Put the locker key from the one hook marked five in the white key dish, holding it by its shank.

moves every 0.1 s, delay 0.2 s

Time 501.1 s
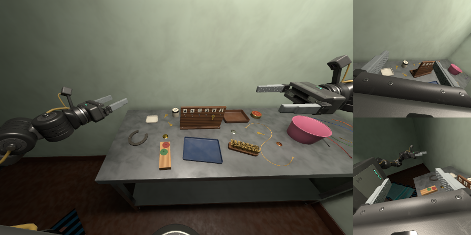C541 R565543321400507506507509599110e647582269 L438567357555507583583480447110e355593266

hold
B500500494
B500500479
R501500499 L501500500 B500500461
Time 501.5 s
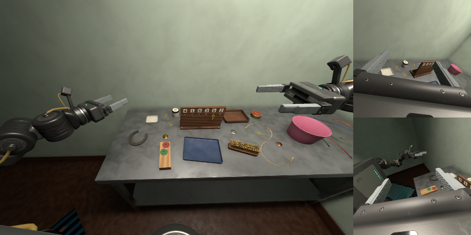C541 R565543321400507506507509599110e647582269 L438567357555507583583480447110e355593266

R503500499 L503499500 B500500450
B500500448
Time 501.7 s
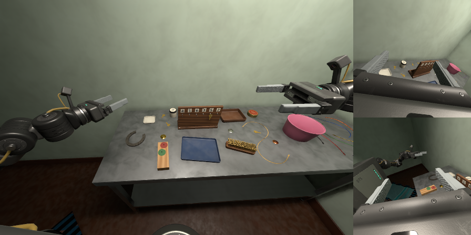C541 R565543321400507506507509599110e648582269 L438567357555507583583480447110e356593266

B500500458
B500500475
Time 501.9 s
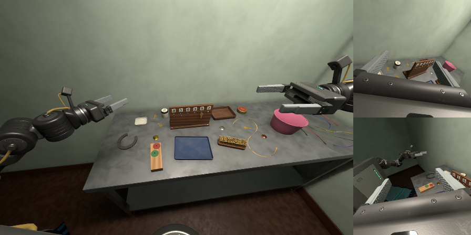C541 R565543321400507506507509599110e647582269 L438567357555507583583481447110e355593266

hold
R497500501 L497501500
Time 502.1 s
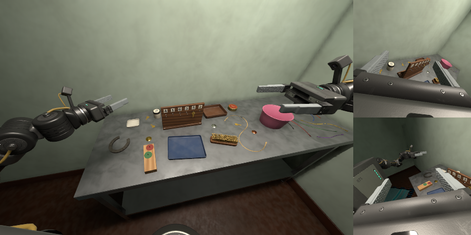C541 R565543321400507506507509599110e647582269 L438567357555507583583481447110e355593266

hold
R500500500
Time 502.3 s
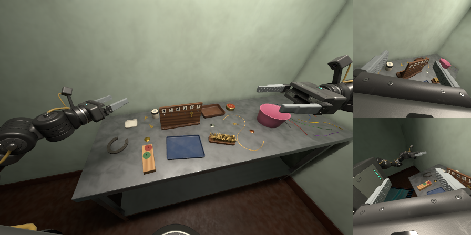C541 R565543321400507506507509599110e647582269 L438567357555507583583480447110e356593266

hold
hold
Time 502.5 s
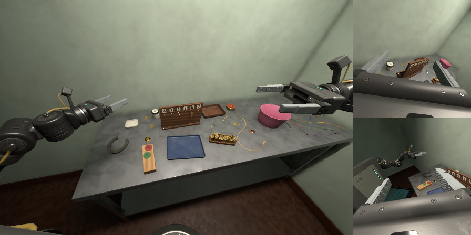C541 R565543321400507506507509599110e647582269 L438567357555507583583480447110e355593266

hold
L510505506500500500494
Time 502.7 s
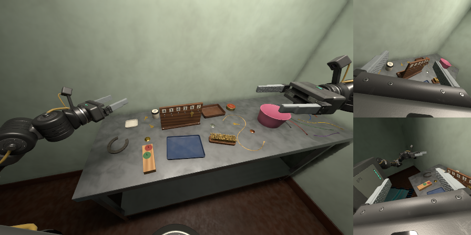C541 R565543321400507506507509599110e647582269 L438567357555507583583480447110e355593266

L522510512500499500484
L535516518499498501500
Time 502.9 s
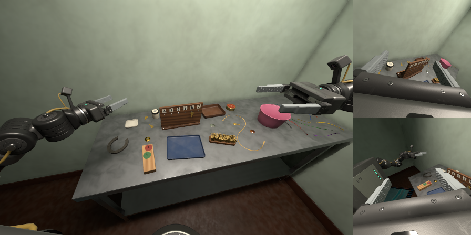C541 R565543321400507506507509599110e647582269 L439568358555507583583481447106e356594267

L541520521498497501490
L546522521496495502500
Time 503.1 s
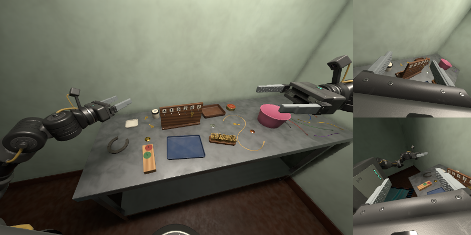C541 R565543321400507506507509599110e647582269 L445571361554507584583480449094e362599274

L548523519495494503490
L549523518495492504500
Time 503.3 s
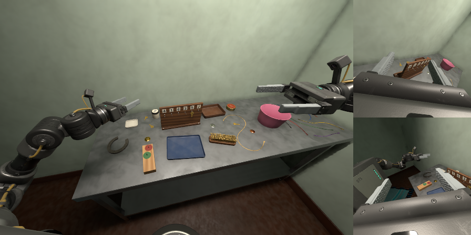C541 R565543321400507506507509599110e647582269 L454575365551510585585480451084e371605282

L549524516494490504489
L549524514493488504500
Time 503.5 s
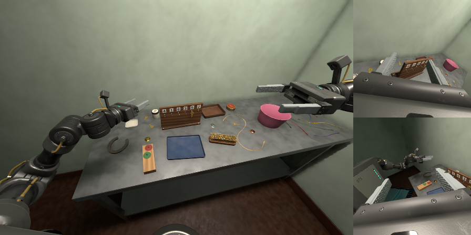C541 R565543321400507506507509599110e647582269 L464580369546514587588481456074e382610291

L548522512492487505491e567518527
L542519508492487505500e539492530
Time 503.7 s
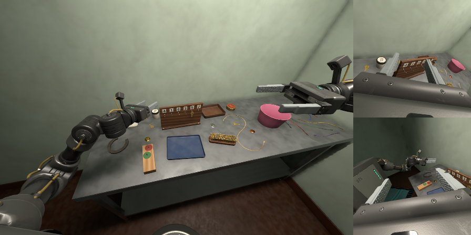C541 R565543321400507506507509599110e647582269 L473584372539519590592481464063e396615298

L533517505492488505500e515467537
L526517504493489504491
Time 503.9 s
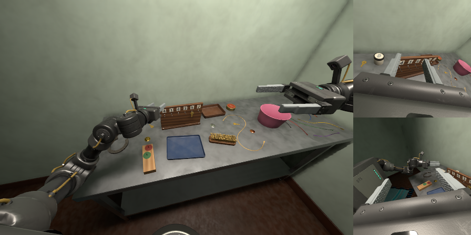C541 R565543321400507506507509599110e647582269 L482588374531525592595483473054e405616303

L530518505493488505500
L539522506491486506492
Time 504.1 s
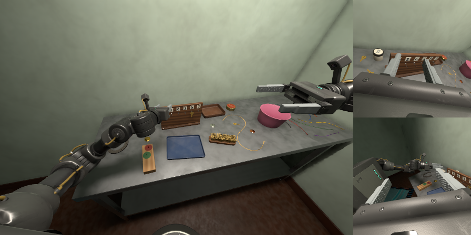C541 R565544321400507506507509599110e647582269 L487591375522531593597484482045e406607311

L546526507490485506500
L548527508490485506495
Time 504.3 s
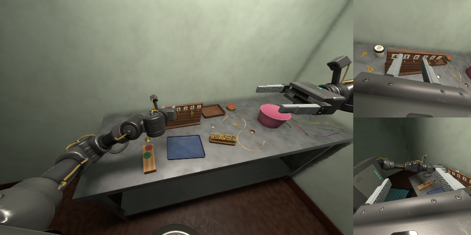C541 R565543321400507506507509599110e647582269 L495595377513536592599487491037e417603317

L546528509491486506500
L544529511491488505497
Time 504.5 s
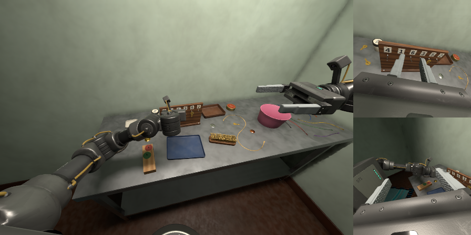C541 R565544321400507506507509599110e647582269 L503601379501542591600491503032e430602320

L541529512493490504500
L539529514494492503500
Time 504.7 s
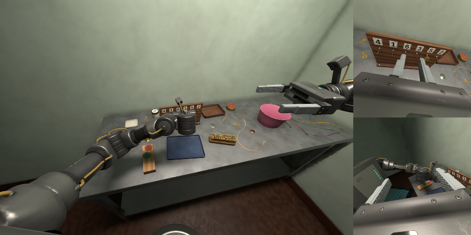C541 R565544321400507506507509599110e647582269 L512606381492548588599495512029e443600321

L533526513496494502500
L526522512
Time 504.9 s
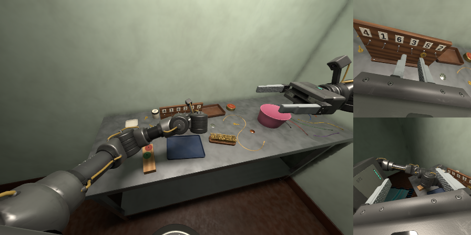C541 R565544321400507506507509599110e647582269 L520612384485551585598499518029e454597321

L517516509499499500500
L511511507499500500500
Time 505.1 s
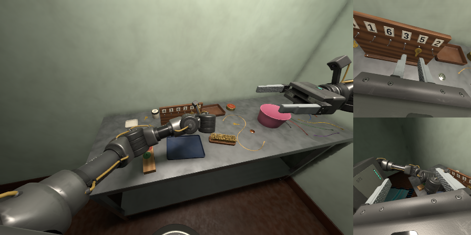C541 R565544321400507506507509599110e647582269 L526616386482552584598500521029e461595321

L506506504
hold
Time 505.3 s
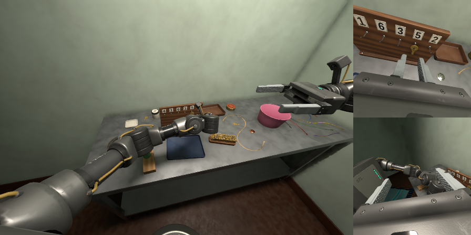C541 R565544321400507506507509599110e647582269 L528618388481552583598500522029e464594320

hold
L500501500
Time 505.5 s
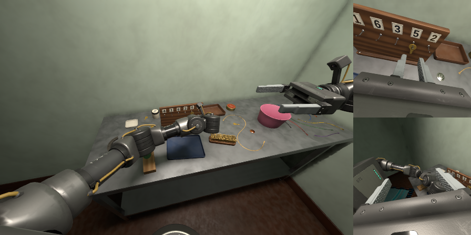C541 R565544321400507506507509599110e647582269 L529619388481552583598500522029e465594320

hold
hold
L498506507
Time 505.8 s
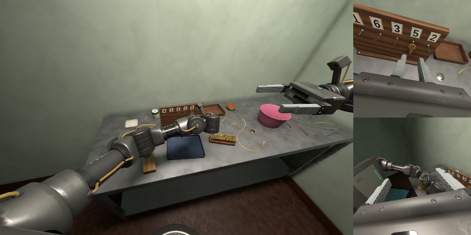C541 R565544321400507506507509599110e647582269 L529619388482553583598500521029e465594320

L495512515
L493515520
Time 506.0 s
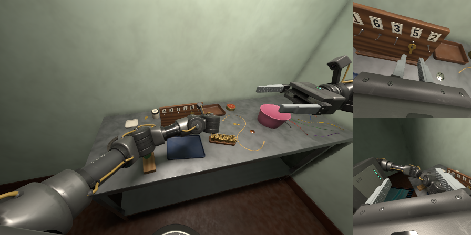C541 R565544321400507506507509599110e647582269 L529620388482553583598500521029e465594320

L493515519500500499496
L494511516
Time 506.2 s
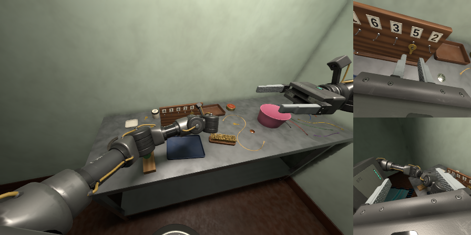C541 R565544321400507506507509599110e647582269 L528622392481553583598501521029e465593321

L496508512500500500493
L497505509
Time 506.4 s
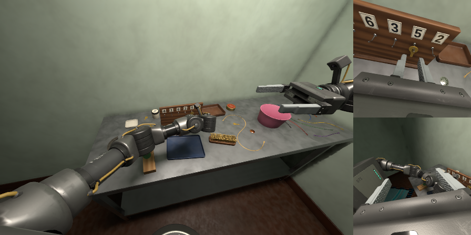C541 R565544321400507506507509599110e647582269 L526625395482553583598500522027e465593321

L499505507
hold
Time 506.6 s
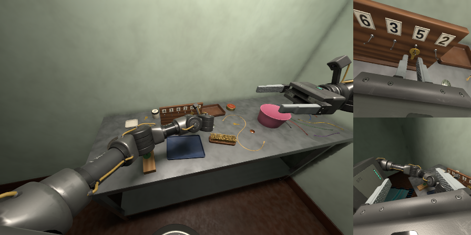C541 R565544321400507506507509599110e647582269 L526627398482553583598500522022e465592321

hold
L499500500
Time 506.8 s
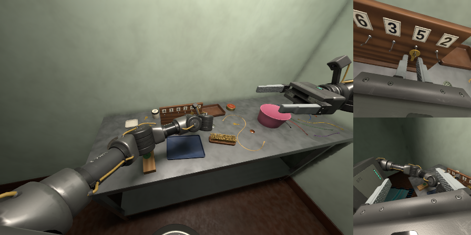C541 R565544321400507506507509599110e647582269 L525628399482553583598500522022e466592321

L499500500500500500478
hold
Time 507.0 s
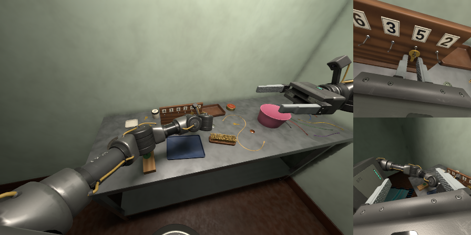C541 R565544321400507506507509599110e647582269 L525628399482553583598500522022e466592321

hold
hold
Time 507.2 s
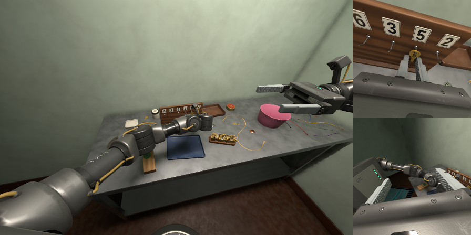C541 R565544321400507506507509599110e647582269 L525628399482553583598500522006e466592321

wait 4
L500499497
L501499495
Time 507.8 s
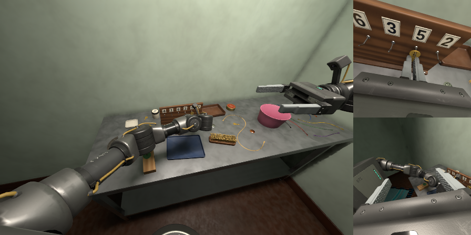C541 R565544321400507506507509599110e647582269 L525628399482553583598500522006e466592321

L501498493
L501497493
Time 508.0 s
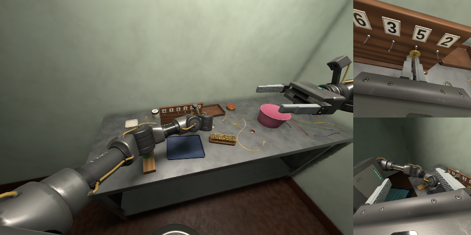C541 R565544321400507506507509599110e647582269 L525628398482553583598500521006e465592321

L501495493
L502494492
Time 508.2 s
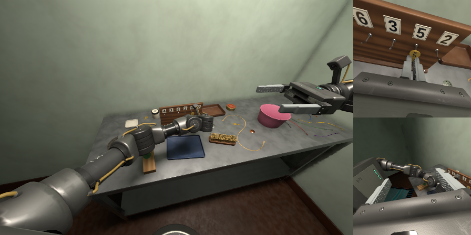C541 R565544321400507506507509599110e647582269 L526627397482553583598500521006e465593321

L503492488
L502491486
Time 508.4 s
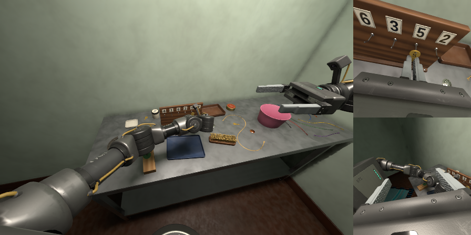C541 R565544321400507506507509599110e647582269 L526626395482553583598500521006e465593321

L501493490
hold
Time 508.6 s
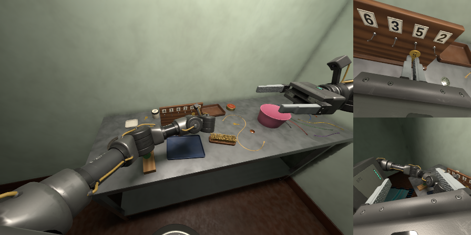C541 R565544321400507506507509599110e647582269 L527624393482553583598500521006e464594321

hold
hold
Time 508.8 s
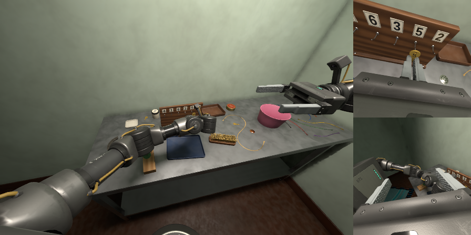C541 R565544321400507506507509599110e647582269 L527624392482553583598500522006e464594321

L498491491
L493484482
L481484474
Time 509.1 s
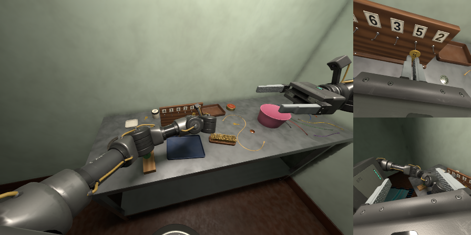C541 R565544321400507506507509599110e647582269 L527623392482553583598500522006e464594321

L469490472
L460491478
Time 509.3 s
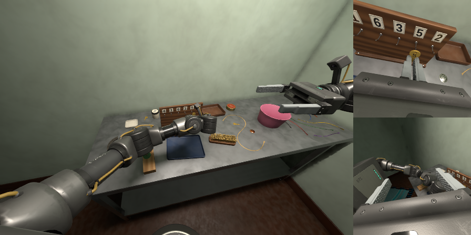C541 R565544321400507506507509599110e647582269 L525620387482553583598500521006e459597320

L454487487e458517498
L450479498499500500500e458513498
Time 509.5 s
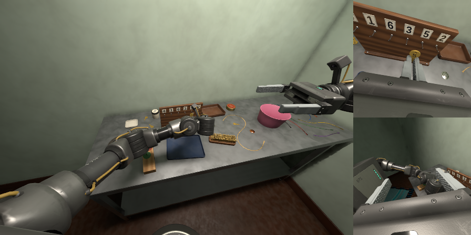C541 R565544321400507506507509599110e647582269 L519618382482553583598500521006e452601320

L450473506
L450468513499500500500
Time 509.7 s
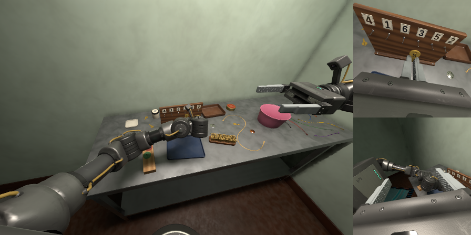C541 R565543321400507506507509599110e647582269 L510615379482553583598500521006e444604319

L452467516499499500500
L453467519498499500500
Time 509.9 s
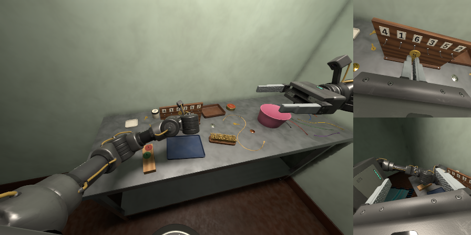C541 R565543321400507506507509599110e647582269 L500609381483554582598500520006e438606318

L454468520498500500500
L450477520496500499500
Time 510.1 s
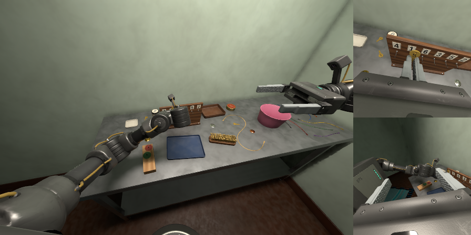C541 R565543321400507506507509599110e647582269 L491603384483555582598500521006e434607317

L447487519493500498500
L445500518490500498500
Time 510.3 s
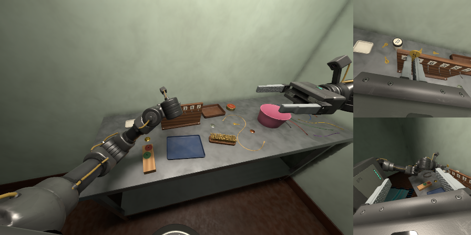C541 R565543321400507506507509599110e647582269 L482597388483557581598500520006e433609316

L445511516487500498500
L447522513485500498500
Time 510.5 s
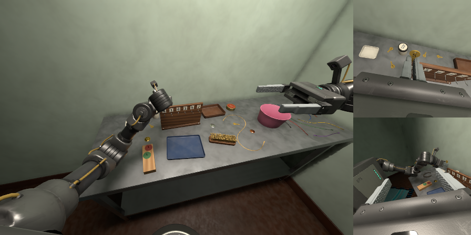C541 R565543321400507506507509599110e647582269 L471595392485562577598499520006e434612313

L449530510484500497500
L452535508484500497500
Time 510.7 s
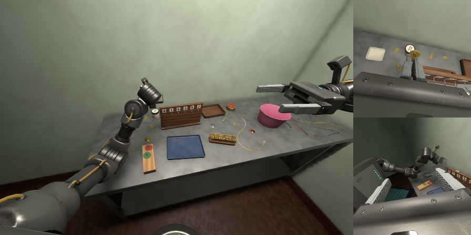C541 R565543321400507506507509599110e647582269 L460598395486569571598500520006e436615312

L453539507483500497500
L456542506483500497500
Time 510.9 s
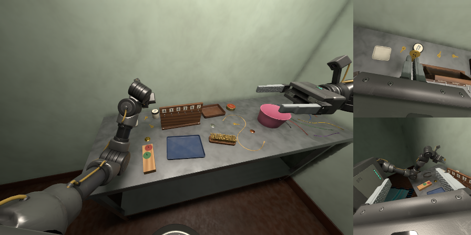C541 R565543321400507506507509599110e647582269 L450604397488577563598499520006e437616310

L457543505483500497500
L461542503483500498500
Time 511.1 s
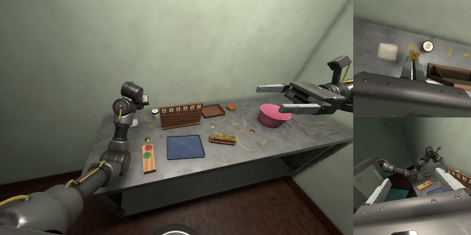C541 R565543321400507506507509599110e647582269 L441612398490584554598499519006e437616311

L464540502484500498500
L470536501487499498500
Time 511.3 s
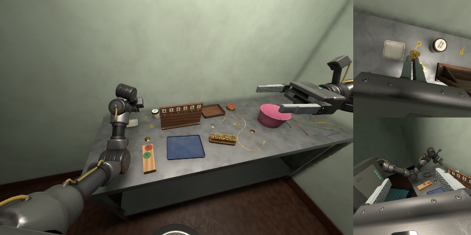C541 R565543321400507506507509599110e647582269 L433620399492589544598499519006e435615312

L476529501490499498500
L483520501493500499500
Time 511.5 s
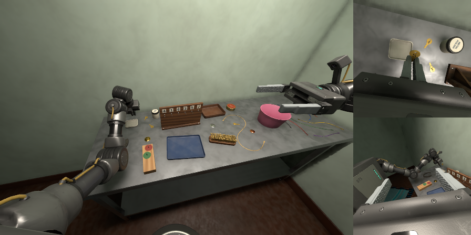C541 R565543321400507506507509599110e647582269 L426628399494594534598500519006e432613313

L489512500495500499500
L494506500
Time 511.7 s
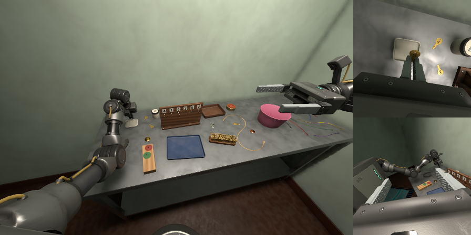C541 R565543321400507506507509599110e647582269 L421634399495596528598500520006e430611314

L498502500499500500500
L500500500
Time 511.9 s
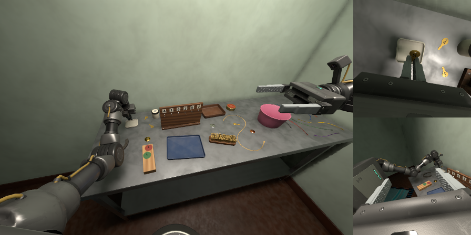C541 R565543321400507506507509599110e647582269 L420636399495597525598500520006e429611314

hold
hold
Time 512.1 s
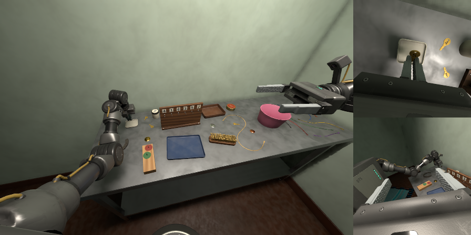C541 R565543321400507506507509599110e647582269 L419636399495597524598500520006e429611314

L500504500497500499500
L500509499494500499500
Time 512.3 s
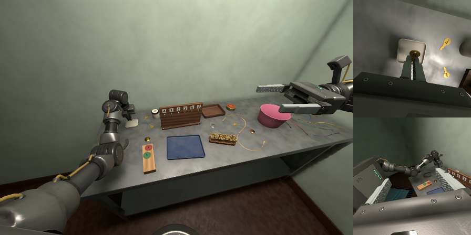C541 R565543321400507506507509599110e647582269 L419636399495597524598500520006e429610314

L499512499491500498500
L500513499491500498500
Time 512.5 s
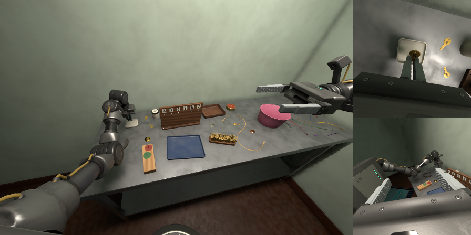C541 R565543321400507506507509599110e647582269 L419638399496598521598500520006e429609316

L500513499490500498500
L500513498491500499500
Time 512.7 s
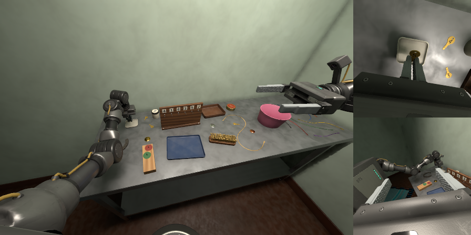C541 R565543321400507506507509599110e647582269 L419640399498599514598500520006e428606317

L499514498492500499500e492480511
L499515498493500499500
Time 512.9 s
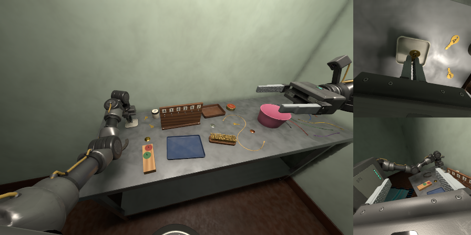C541 R565543321400507506507509599110e647582269 L419643399498600508598500520006e427603319

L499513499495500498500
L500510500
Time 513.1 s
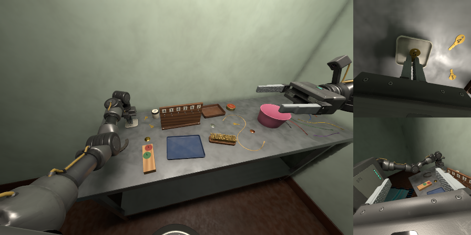C541 R565543321400507506507509599110e647582269 L419646398499600503598501520006e425599321

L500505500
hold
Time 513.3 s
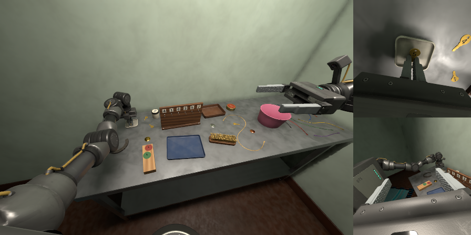C541 R565543321400507506507509599110e647582269 L419648398500600501598500520006e425597322

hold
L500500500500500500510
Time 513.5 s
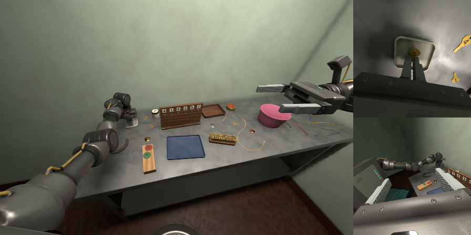C541 R565543321400507506507509599110e647582269 L419649398500600501598500520006e425597322

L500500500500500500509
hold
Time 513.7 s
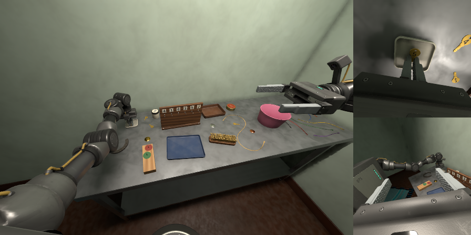C541 R565543321400507506507509599110e647582269 L419649398500600501598500520010e425597322

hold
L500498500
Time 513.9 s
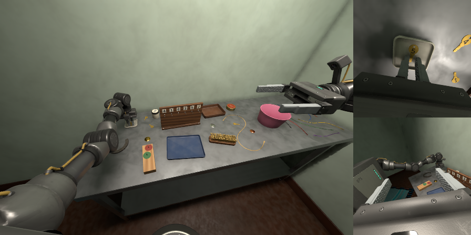C541 R565543321400507506507509599110e647582269 L419649398500600501598500520015e425597322

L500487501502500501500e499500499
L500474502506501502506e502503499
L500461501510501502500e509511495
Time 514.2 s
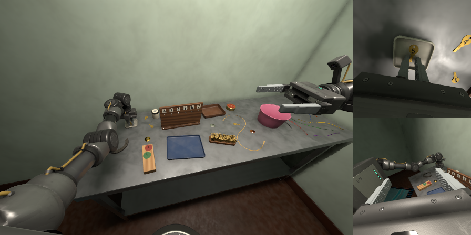C541 R565543321400507506507509599110e647582269 L419648398500600501598500520015e425597322

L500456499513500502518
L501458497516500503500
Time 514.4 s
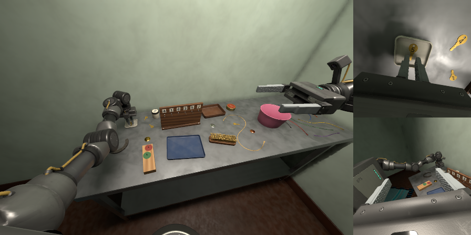C541 R565543321400507506507509599110e647582269 L419642399498600506598500519021e426599321

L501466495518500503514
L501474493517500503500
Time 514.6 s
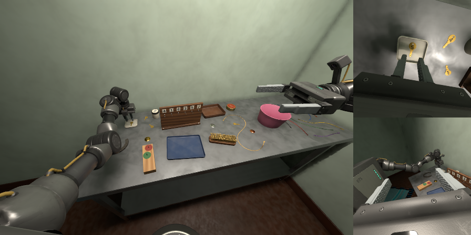C541 R565544321400507506507509599110e647582269 L419633399497599516598500519035e430603319

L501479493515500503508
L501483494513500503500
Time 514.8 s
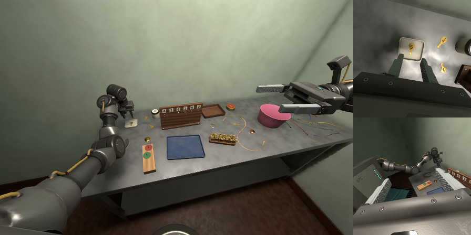C541 R565544321400507506507509599110e647582269 L419627398495596528598500519049e433608316

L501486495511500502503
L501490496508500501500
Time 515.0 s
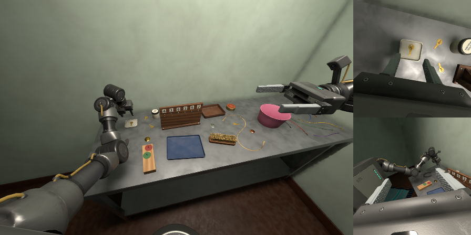C541 R565544321400507506507509599110e647582269 L420623396493592538598500519056e435612314

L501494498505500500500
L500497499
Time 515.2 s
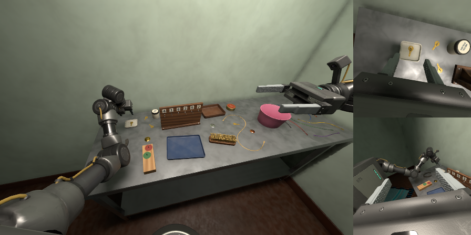C541 R565544321400507506507509599110e647582269 L420620395491589544598500519059e437614312

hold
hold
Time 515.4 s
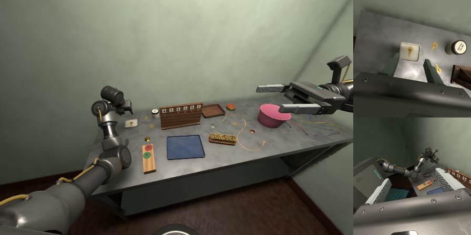C541 R565544321400507506507509599110e647582269 L420619395491588547598500519059e437615312

hold
hold
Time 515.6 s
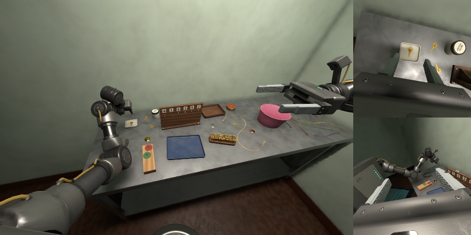C541 R565544321400507506507509599110e647582269 L420619395491588547598499519059e437615312

hold
hold
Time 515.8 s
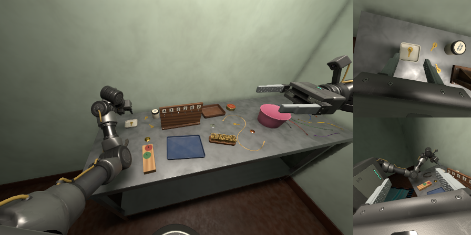C541 R565544321400507506507509599110e647582269 L420619395491588547598499519059e437614312

hold
hold
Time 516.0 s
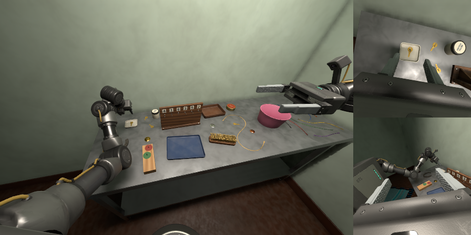C541 R565544321400507506507509599110e647582269 L420619395491588547598500519059e437614312

hold
hold
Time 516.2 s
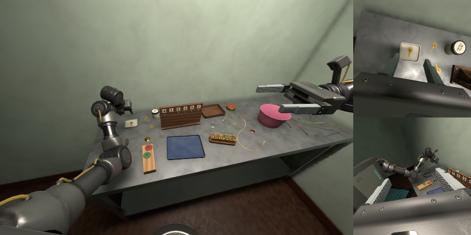C541 R565544321400507506507509599110e647582269 L420619395491588547598500519059e437614312

done
